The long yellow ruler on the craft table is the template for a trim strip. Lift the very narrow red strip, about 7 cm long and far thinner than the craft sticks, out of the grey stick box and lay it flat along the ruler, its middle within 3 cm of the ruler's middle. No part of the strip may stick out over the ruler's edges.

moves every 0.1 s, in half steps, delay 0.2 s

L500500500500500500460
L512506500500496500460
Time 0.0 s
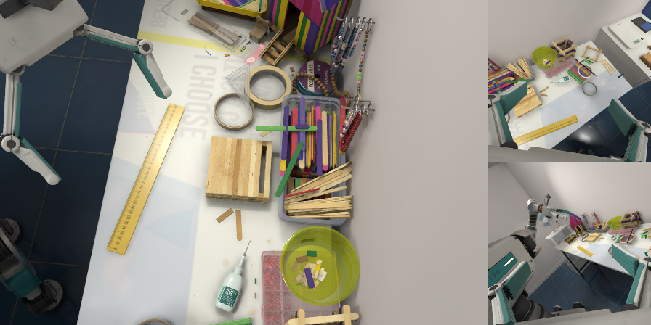C565 R385622193554507584577538448144e290669168 L469621313549574453429503430144e417605420

L528514502500488500460
L550530503500476500460
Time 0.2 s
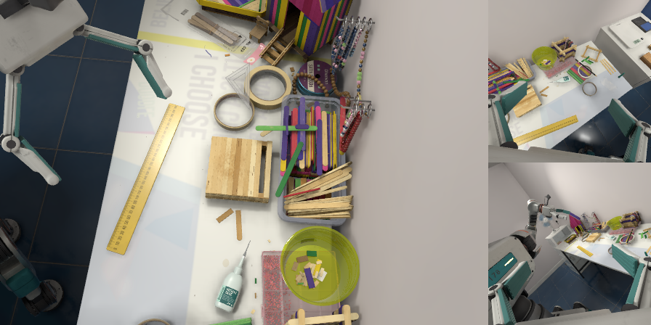C565 R385622193554507584576538448144e290669168 L469621313549574453429503430141e417605420

L568544506498466500460
L579558509498460500460
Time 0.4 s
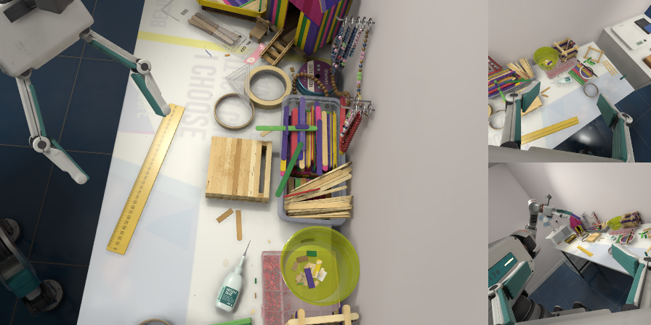C565 R385622193554507584577538448144e290669168 L471622314551573455431503427095e418605419

L581564512498456498460
L581570516498456498460
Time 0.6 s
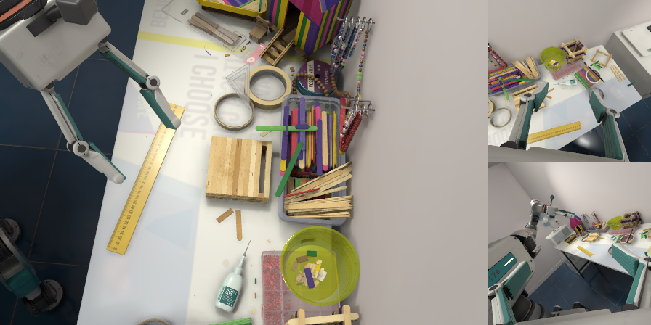C565 R385622193554507584576538448144e290669168 L477626314555574460439502421068e420603418

L576572517498456498500
L572578520498456498500e548500473
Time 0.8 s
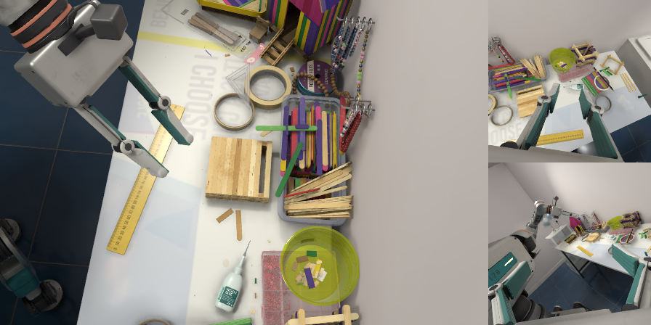C565 R385622193554507584576538448144e290669168 L484631315559573467449502414036e422602417

L565582523498454498500e553506469
L559586525498454498500
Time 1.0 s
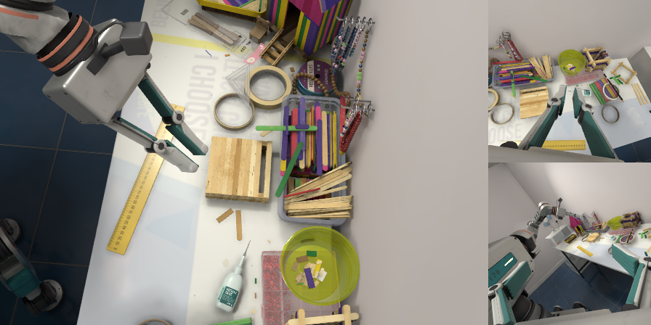C565 R385622193554507584576538448144e290669168 L490637316563573474460501408015e426601415

L553588528498454498500
L544592531498454498500
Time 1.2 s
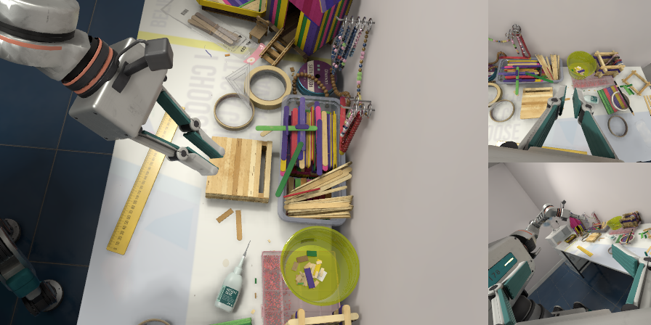C565 R385622193554507584576538448144e290669168 L496644318566573482472501404015e430601413

L538596532500456498500
L528590528500462500500
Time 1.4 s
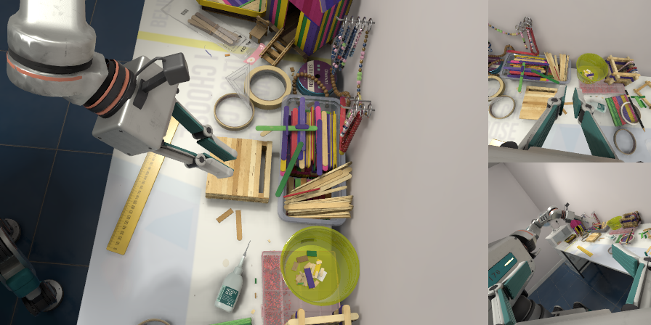C565 R385622193554507584576538448144e290669168 L500652321568572490485500401015e434602410

L523576523500474500500
L514552516e516500486
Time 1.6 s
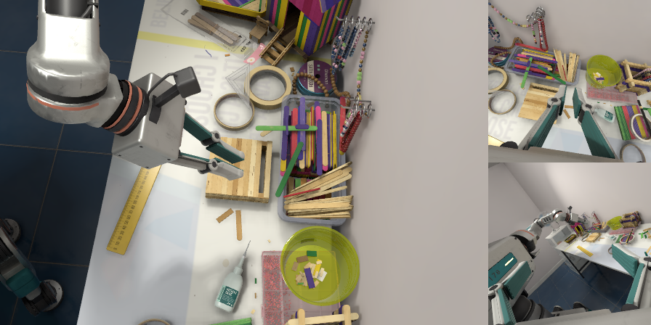C565 R385622193554507584576538448144e290669168 L503660323569572498497500400015e439603407

L507528509500494498500e510494489
hold
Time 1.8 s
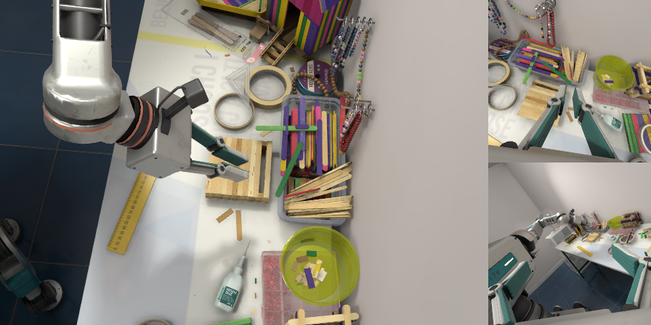C565 R385622193554507584576538448144e290669168 L505666325569572503505500400015e442604404

hold
hold
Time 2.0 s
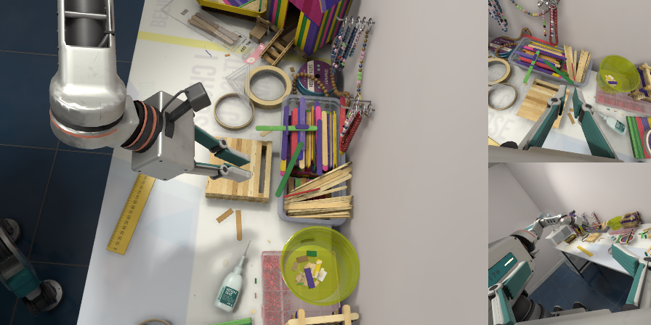C565 R385622193554507584577538448144e290669168 L506668326569572505506500400015e443604404

hold
L520512499500494502500e514504488
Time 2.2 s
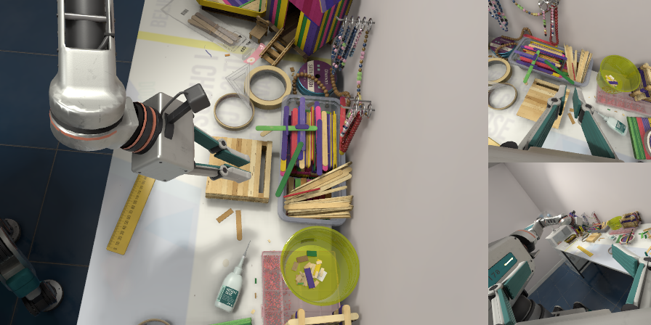C565 R385622193554507584577538448144e290669168 L505668326570572505507500400015e443603403

L545524496499488504500e530508474
L567540495499482504500e547518456
L577546495499480504500e549524452
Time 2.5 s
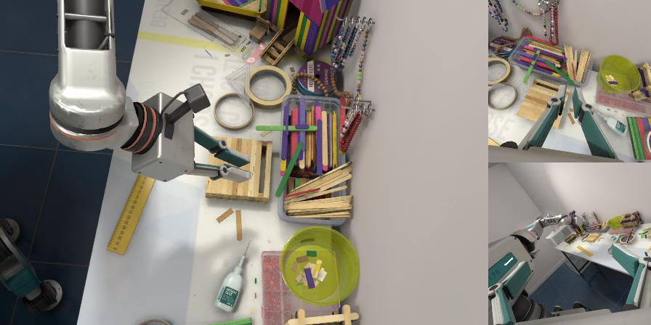C565 R385622193554507584577538448144e290669168 L506668326570572505507500400015e444603403

L565542495499482504500e542524460
L549536497497486504500e531522466
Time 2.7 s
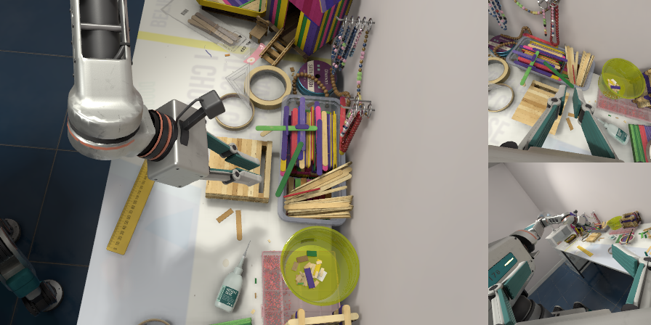C565 R385622193554507584576538448144e290669168 L511671325568573508512500401015e447605400

L535526495498490502500e521514477
L529520498498490500500e519514479
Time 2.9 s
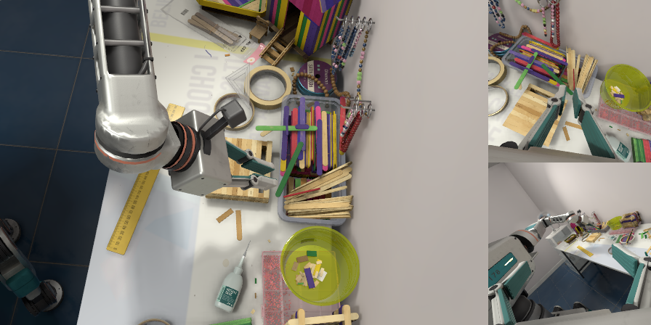C565 R385622193554507584577538448144e290669168 L517675325567574512518500402015e451607396

L527520498500492500500e519514479
L529522498500492502500e517518482
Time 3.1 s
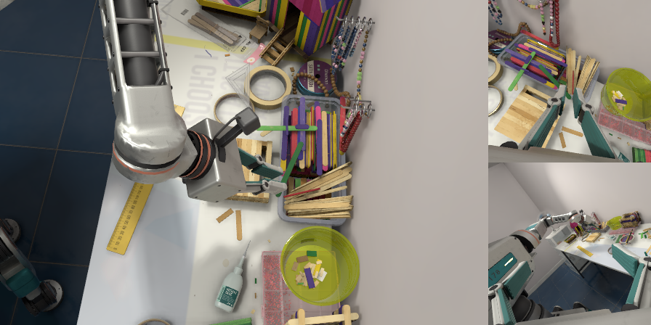C565 R385622193554507584577538448144e290669168 L521678325565574514521500402015e453608394

Re504506499 L527520498500494502500e515516482
Re504502503 L522516499500494502500e512512484
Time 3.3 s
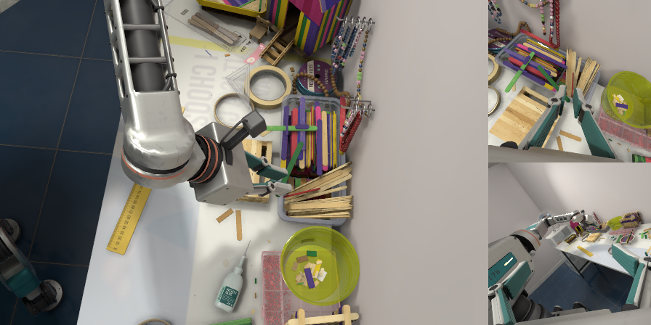C565 R385622193554507584577538448144e290669168 L523679325565574516524500403015e455610392

L520514501500494500500e508504487
Re496496501 L518516503500494500500e512496484
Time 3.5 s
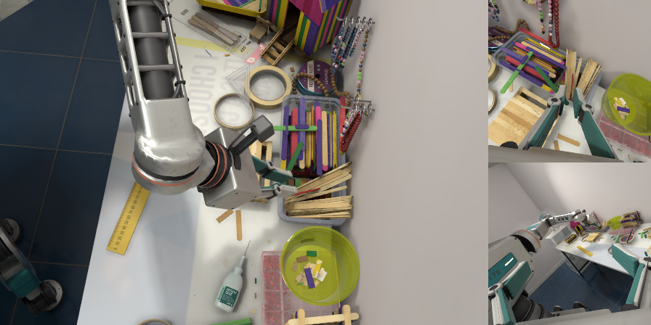C565 R385622193554507584576538448144e290670168 L525681324564575517526500403015e456611390

L516518498500494500500e511492481
L513510496e510488485
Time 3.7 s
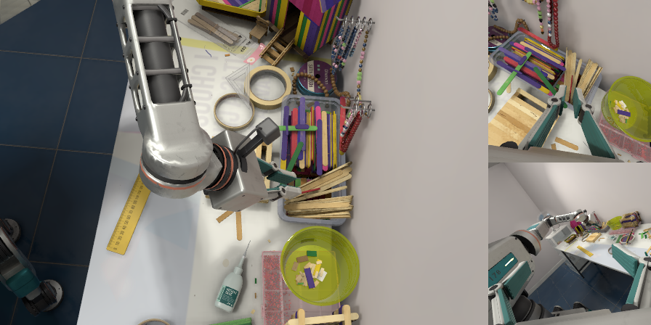C565 R385622193554507584577538448144e291670168 L527682325563575518527500404015e457612389

Le505496491
hold
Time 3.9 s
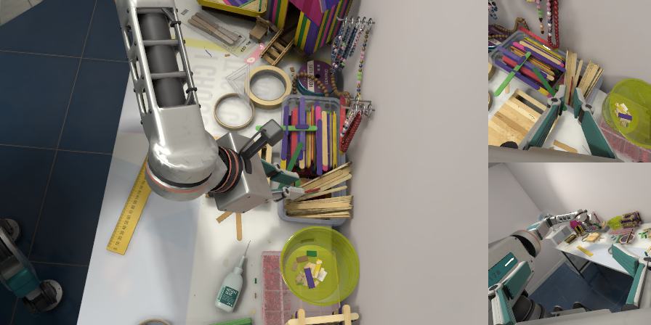C565 R385622193554507584577538448144e290670168 L529683324563575519529500404015e458611388

hold
hold
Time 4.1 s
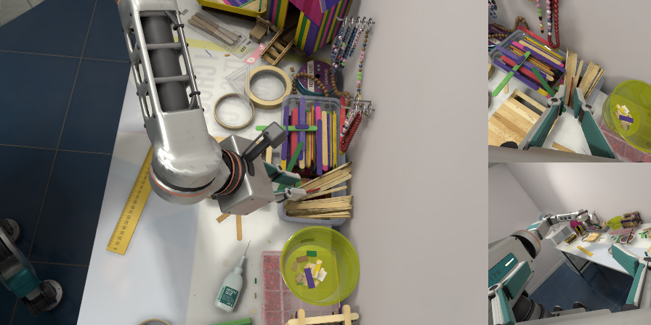C565 R385622193554507584576538448144e290670168 L529684324563575520530500405015e459610386

L508510501
L516520502
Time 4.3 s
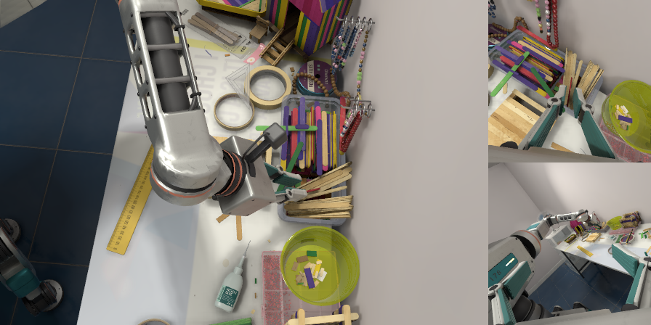C565 R385622193554507584577538448144e290670168 L529684324563575520530500405015e459611386

L521524505
L520522503
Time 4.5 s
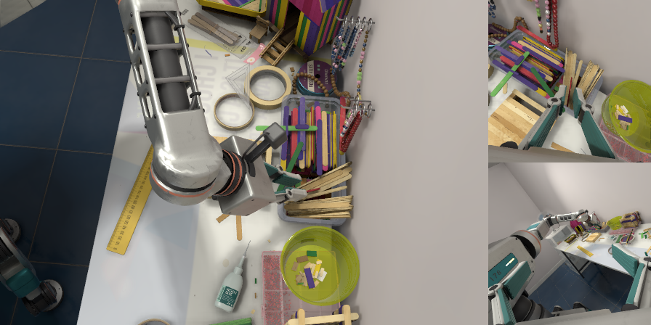C565 R385622193554507584577538448144e290670168 L530685324563575520530500405015e459610386

L514520502
L512514502
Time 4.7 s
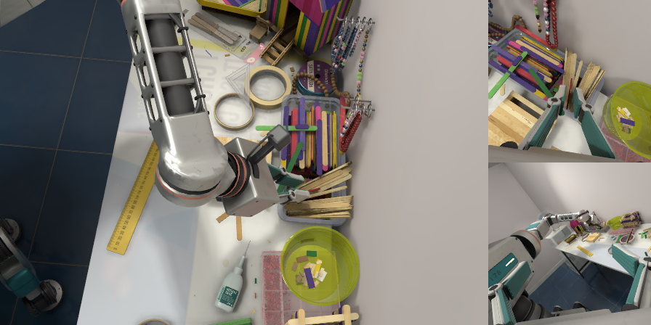C565 R385622193554507584577538448144e290670168 L531687325563575520530500405015e460609385

hold
L504504501
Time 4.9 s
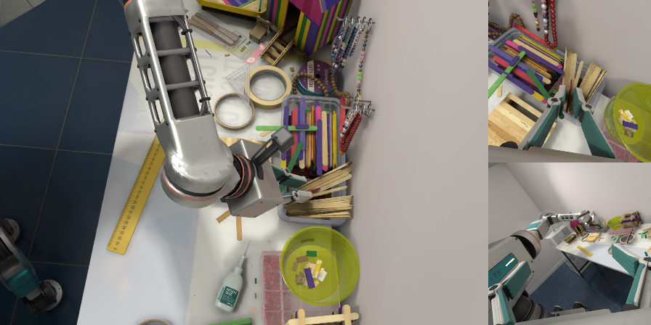C565 R385622193554507584577538448144e290670168 L533688325563575520530500405015e460608384

hold
hold
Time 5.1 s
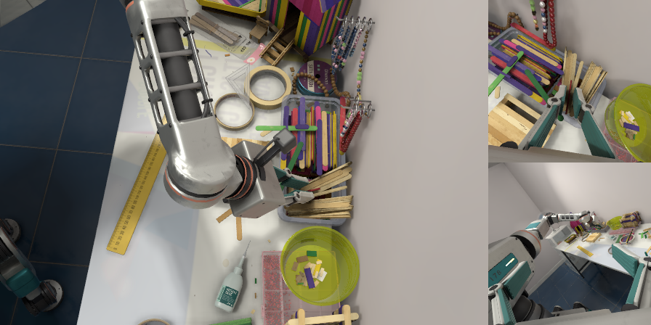C565 R385622193554507584577538448144e290670168 L533689325563575520530500405015e461608383

hold
L500500500500500500485
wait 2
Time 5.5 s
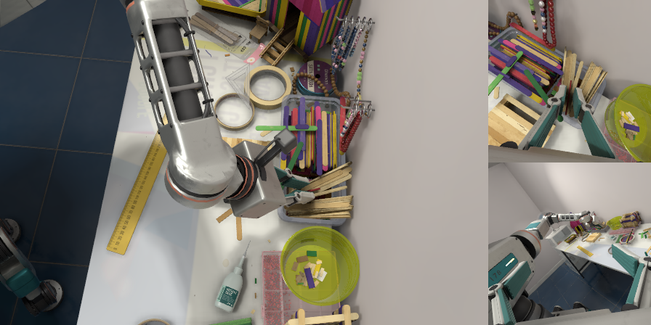C565 R385622193554507584577538448144e290670168 L534689325563575520530500405015e461608383

hold
hold
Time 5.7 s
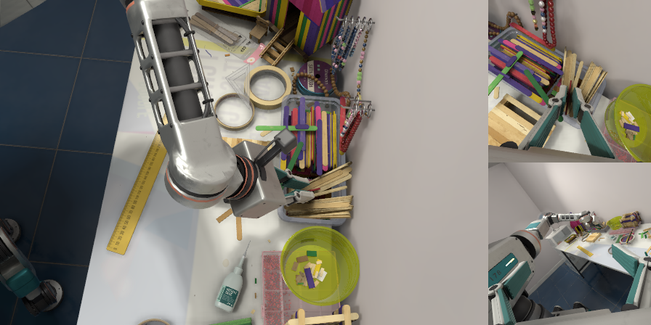C565 R385622193554507584577538448144e290670168 L534689325563575520530500405004e461608383

hold
L500494500
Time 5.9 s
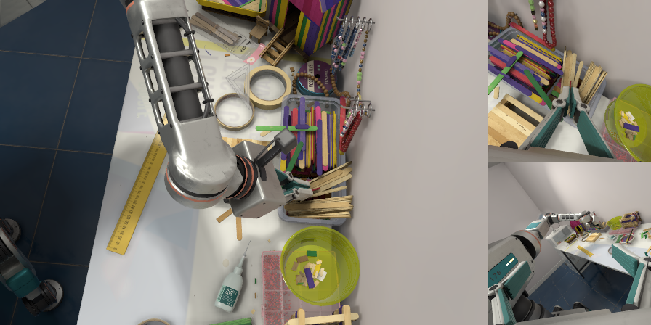C565 R385622193554507584577538448144e290670168 L534689325563575520530500405002e461608383

L500480500
L498468502
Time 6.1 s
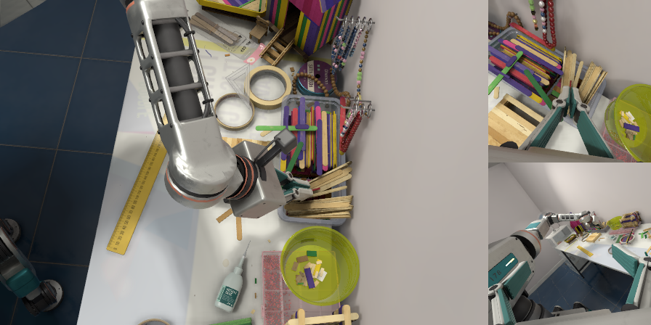C565 R385622193554507584577538448144e290670168 L534689325563575520530500405002e461608383

L493460503
L487460504
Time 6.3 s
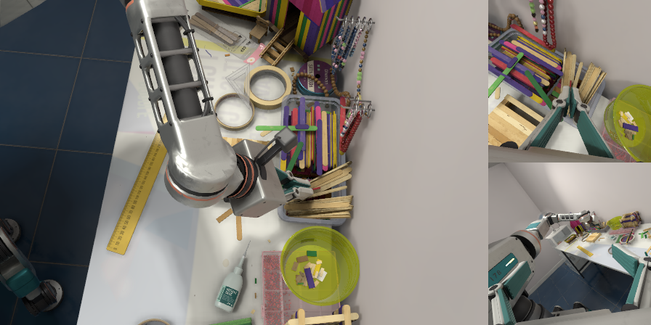C565 R385622193554507584577538448144e290670168 L534688325563575520530500405002e460608384

L485460504e484528524
L486462502e487526520
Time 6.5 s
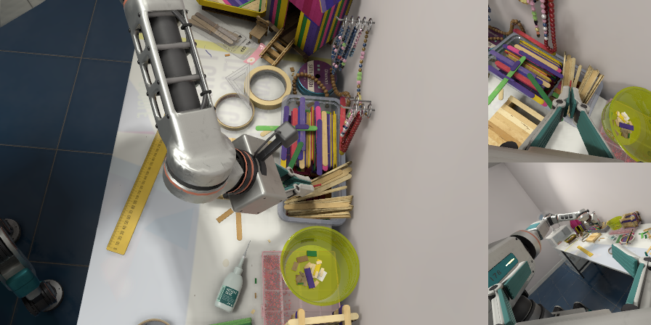C565 R385622193554507584577538448144e290670168 L533684325563575520530500405002e459609385

L490472503e494518513
Le495508507
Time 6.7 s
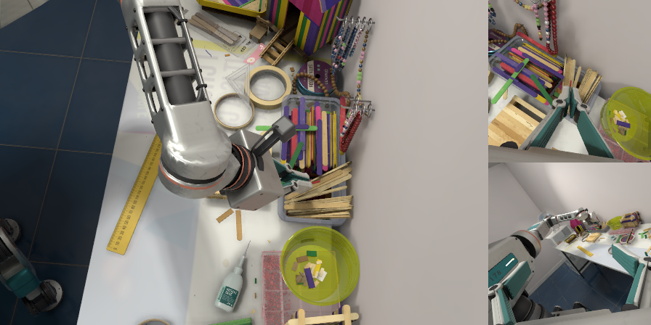C565 R385622193554507584577538448144e290670168 L532681325563575520530500405002e458612388

L498496500
hold
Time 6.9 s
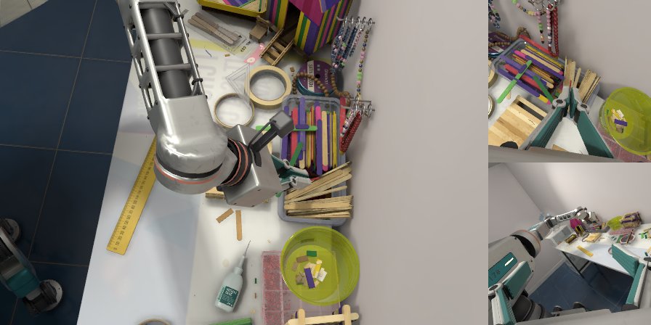C565 R385622193554507584577538448144e290669168 L531678326563575520530500405002e457614389

hold
hold
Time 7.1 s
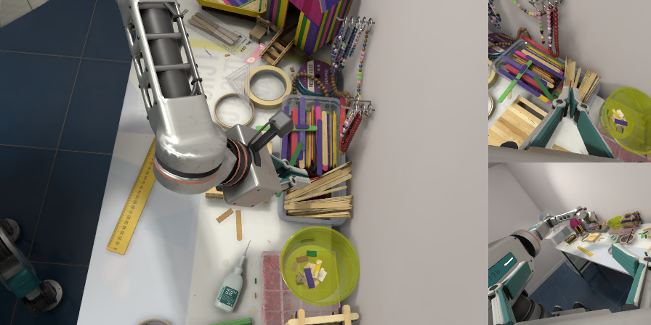C565 R385622193554507584577538448144e290669168 L531678326563575520530500405002e457614389

L481498503500492500500e502486498
L461496507500484500500e504456486
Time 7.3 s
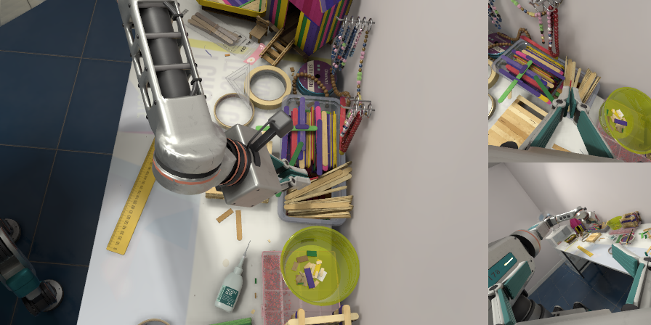C565 R385622193554507584577538448144e290669168 L531678326563575520530500405002e457613389

L432494512502472498500e510420473
L413494516502464498500e512394455
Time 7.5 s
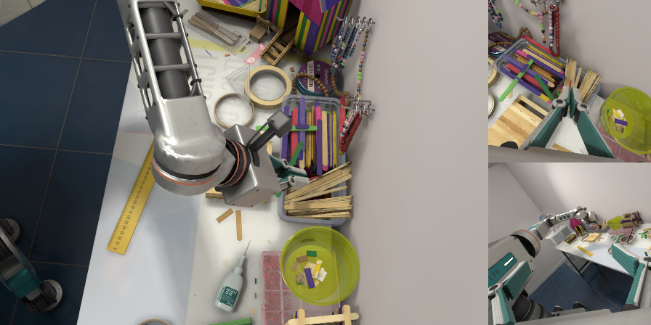C565 R385622193554507584577538448144e290669168 L529678326562575521532500405002e457613389

L400496518504458499500e514388441
L396496520504456499500e514394427
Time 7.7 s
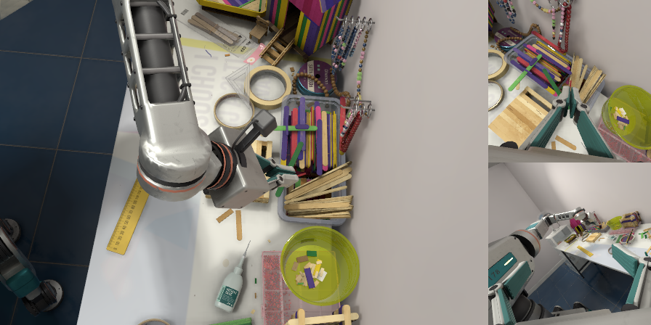C565 R385622193554507584577538448144e290669168 L524678327561575526539500408002e458608387

L392498519504454499500e516406419
L392502519504454499500e514418415
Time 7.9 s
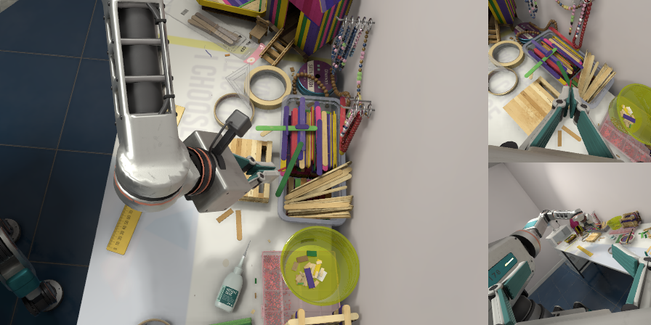C565 R385622193554507584576538448144e290670168 L515678328558574534550500413002e459599383

L393506517504454499500e514436419
L393510517504456499500e514462429
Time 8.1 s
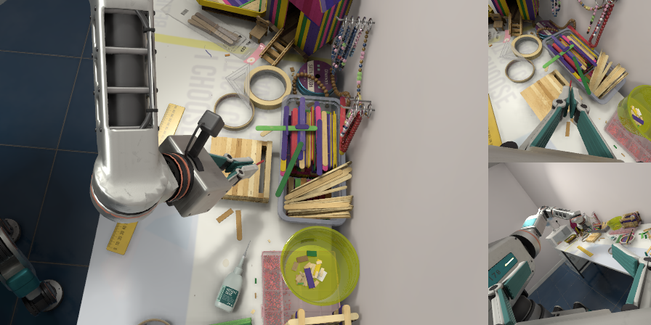C565 R385622193554507584577538448144e290669168 L507677330554573542561501420002e460590377

L393514515502456498500
L395518517502454498500
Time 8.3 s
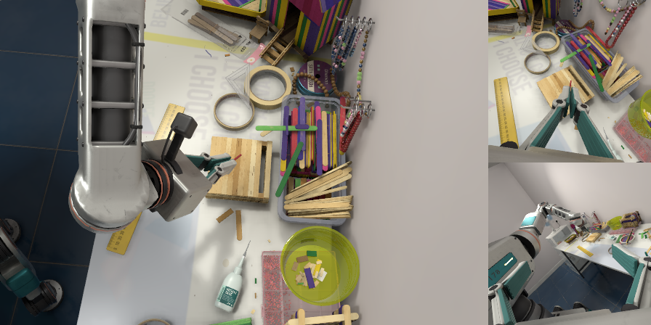C565 R385622193554507584577538448144e290669168 L498678331549572550570501429002e462584370

L397528516502454498500
L401536516504454499500
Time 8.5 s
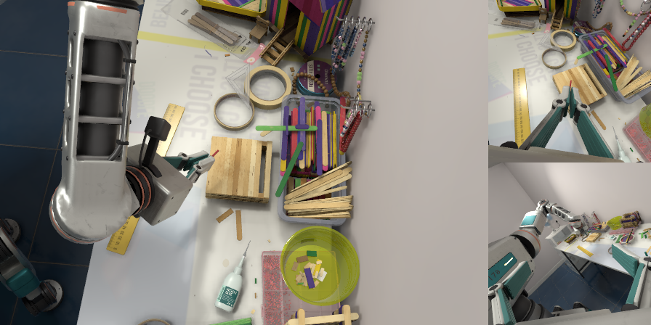C565 R385622193554507584577538448144e290669168 L489679332543571556578501438002e463582365

L407548515504456499500
L415556512502458498500
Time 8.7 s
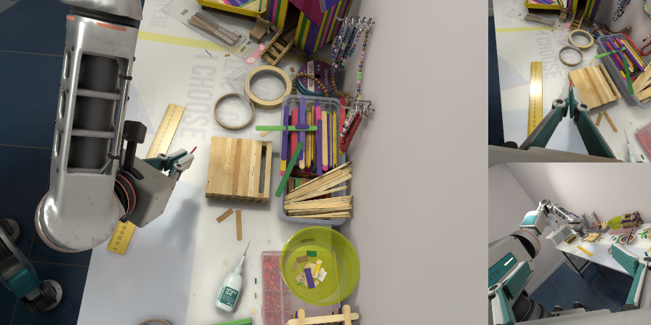C565 R385622193554507584577538448144e290669168 L480681334536570562586500449002e464583361

L434560509502466498500
L454556508500478500500
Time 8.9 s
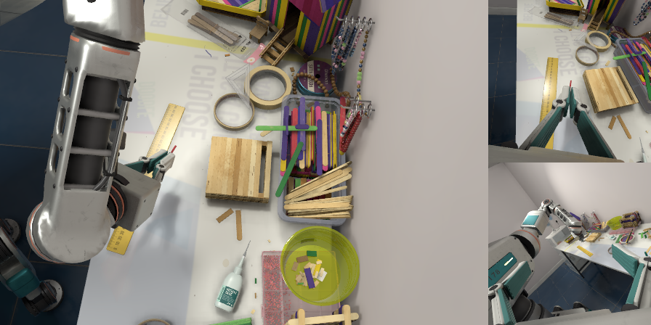C565 R385622193554507584576538448144e290669168 L473685335529569567592500460002e467587357

L475538505
L488520502498496500500
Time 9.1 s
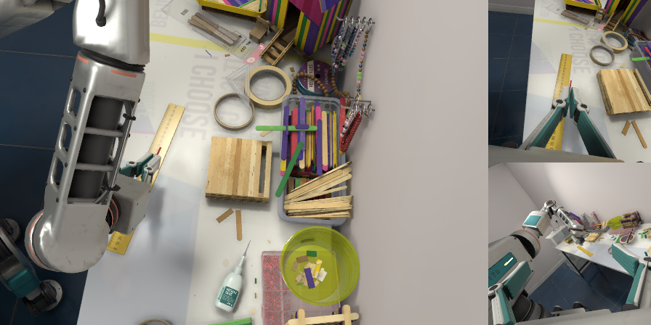C565 R385622193554507584576538448144e290669168 L467690336523568570595500469002e469591354

hold
hold
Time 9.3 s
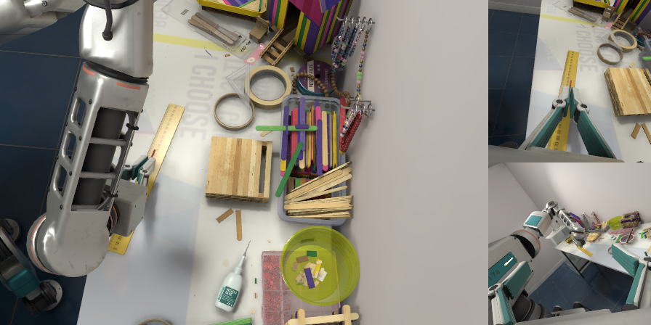C565 R385622193554507584576538448144e290669168 L465693336521568570596500472002e470595352

hold
hold
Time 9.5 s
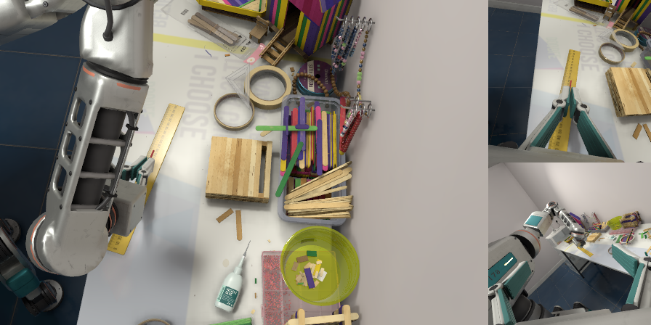C565 R385622193554507584577538448144e290669168 L465694336521568570596500472002e470595352

L500514500
L498528498
L498536498500502500500
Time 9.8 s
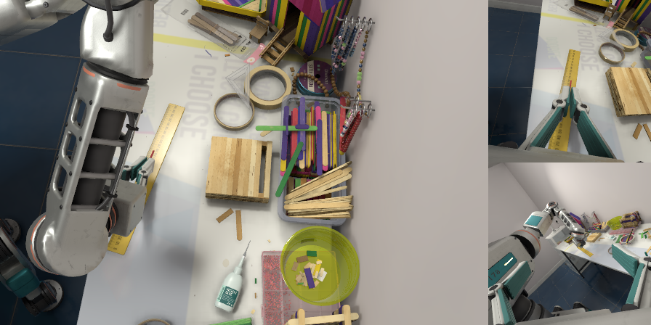C565 R385622193554507584577538448144e290669168 L465694336521568570596500472002e470595352

L498534498
L498524500
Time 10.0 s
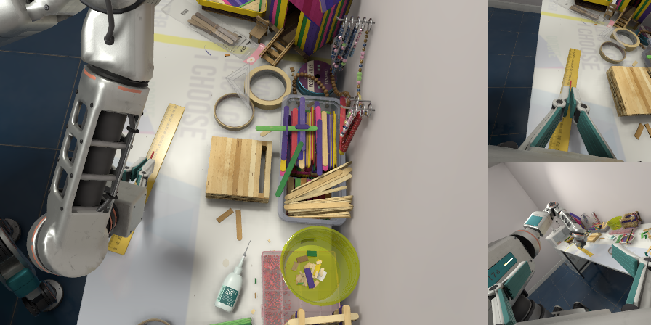C565 R385622193554507584577538448144e290669168 L465695336521568570596500472002e471596351

L498518500
hold
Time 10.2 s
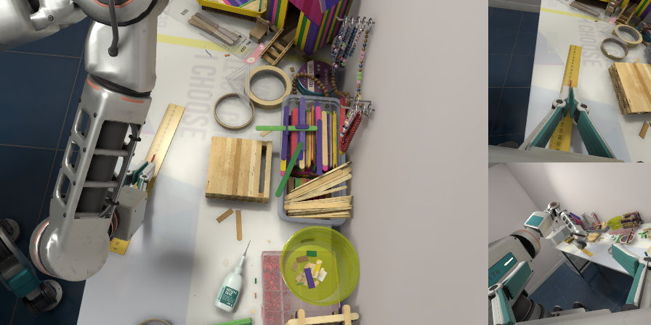C565 R385622193554507584576538448144e290669168 L465698336521568570596500471002e471598350

hold
hold
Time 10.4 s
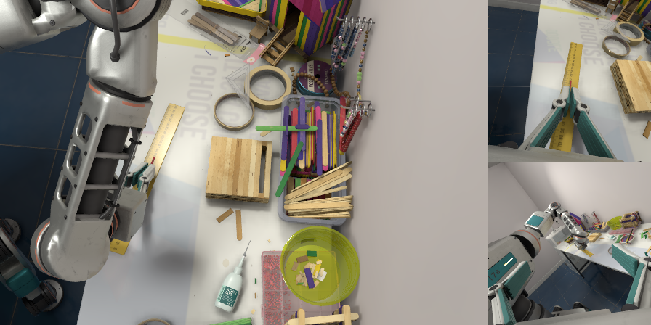C565 R385622193554507584577538448144e290669168 L464700336521568570596500471002e472599349

hold
L500502500
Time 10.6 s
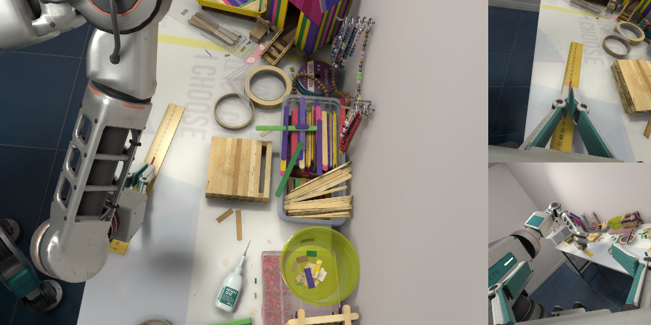C565 R385622193554507584577538448144e290669168 L464700336521568570596499471002e472600349

L500498500
hold
L500498500500500502510
L500498500500500500507
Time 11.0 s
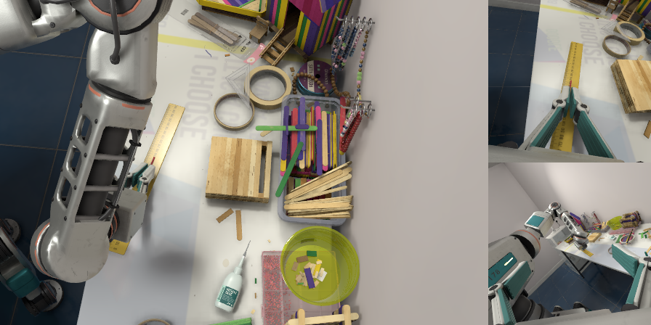C565 R385622193554507584577538448144e290669168 L464700336521568570596500471002e472600349

hold
hold
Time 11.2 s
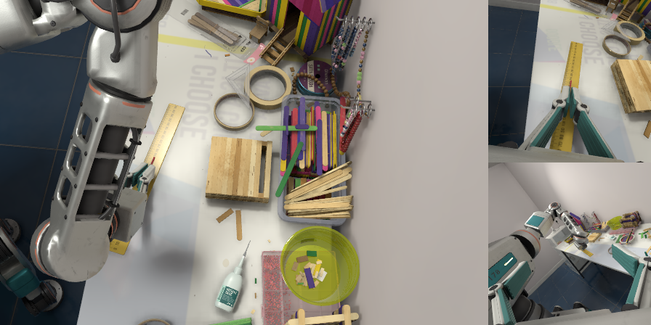C565 R385622193554507584577538448144e290669168 L464700336521568570596500471002e472599349

L500498500
L500486498
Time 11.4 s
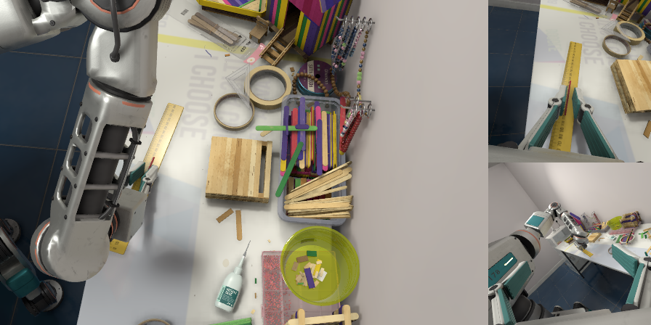C565 R385622193554507584577538448144e290669168 L464700336521568570596500471013e472599349

L499468494
L495446481
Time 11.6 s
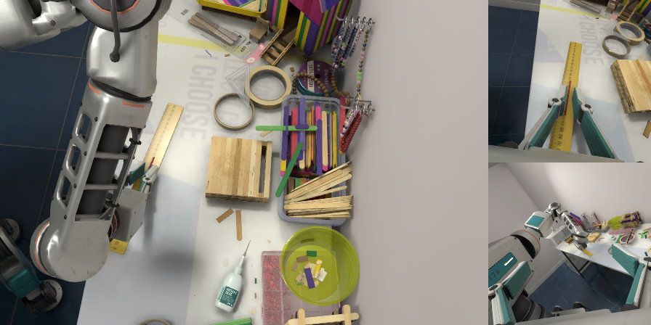C565 R385622193554507584577538448144e290669168 L464700336521568570596500471013e472599349

L490428470500500500540
L486422456500500500540e492456485
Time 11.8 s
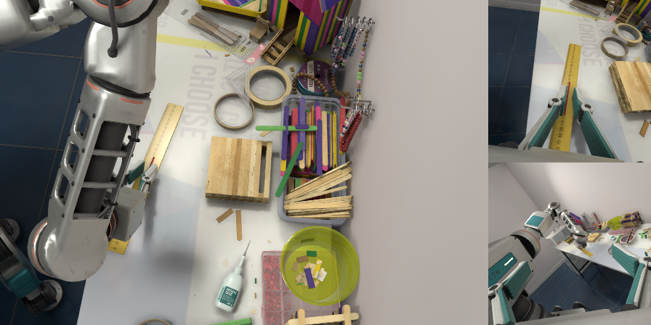C565 R385622193554507584577538448144e290669168 L464697335521568570596500471013e471598350

L483424449502500500540
L483434447502500500540
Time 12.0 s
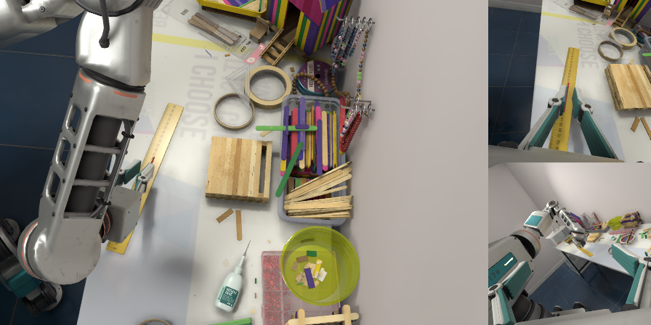C565 R385622193554507584577538448144e290669168 L463691332521569570596500471018e471594350

L485446451502500500540
L489466466500500500540
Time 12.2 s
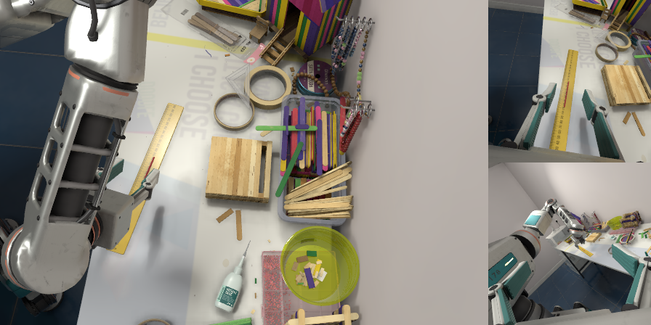C565 R385622193554507584577538448144e290669168 L462685328522568570596500471059e470591348

L494484483500500502540
L499496494500498500536
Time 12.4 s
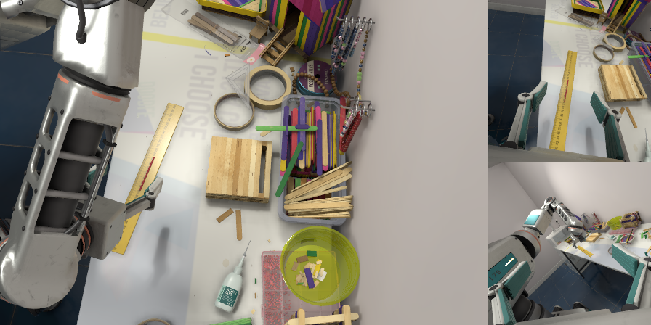C565 R385622193554507584577538448144e290670168 L461680324522568570596500471098e469588344

hold
L500500500500500500500
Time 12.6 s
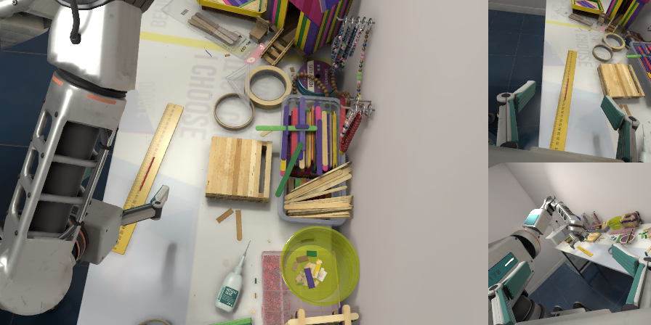C565 R385622193554507584577538448144e290670168 L460679323521568570596500471133e469586343

hold
hold
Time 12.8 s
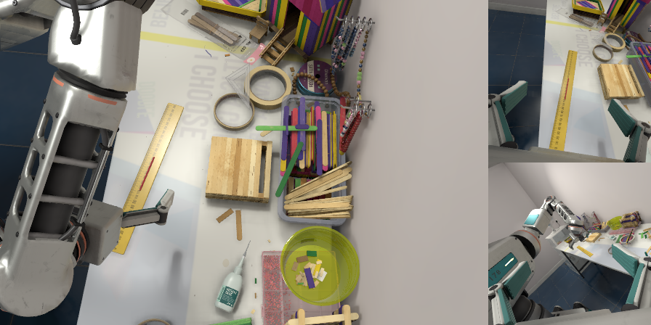C565 R385622193554507584577538448144e290670168 L460679323521568570596500471144e469586343

hold
hold
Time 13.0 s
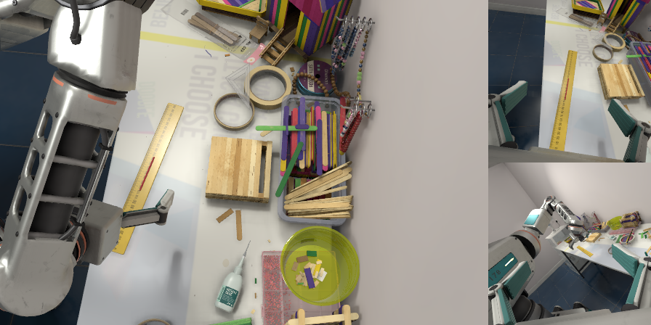C565 R385622193554507584577538448144e290670168 L460679323521568570596500471144e469586343

hold
hold
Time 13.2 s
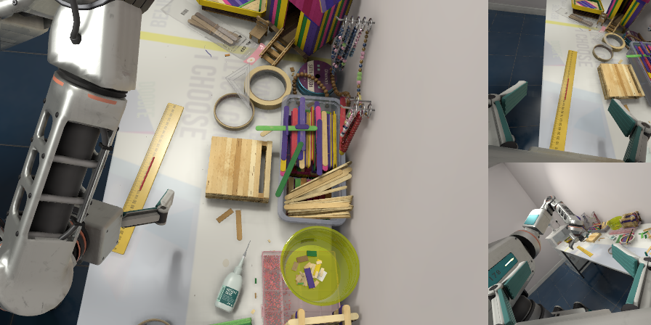C565 R385622193554507584577538448144e290670168 L460679323521568570596500471144e469586343

hold
hold
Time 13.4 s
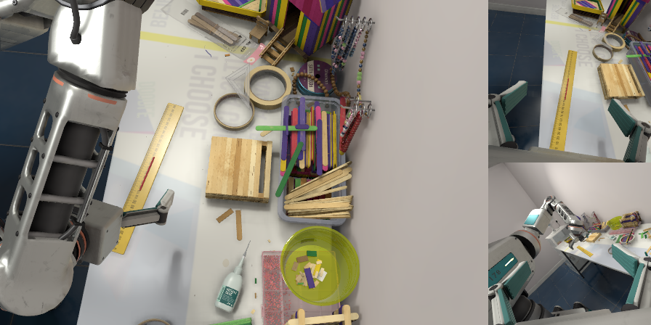C565 R385622193554507584577538448144e290670168 L460679323521568570596500471144e469586343

hold
hold
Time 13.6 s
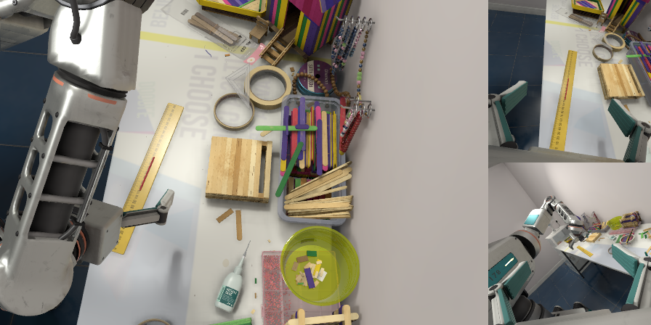C565 R385622193554507584577538448144e290670168 L460679323521568570596500471144e469586343

done
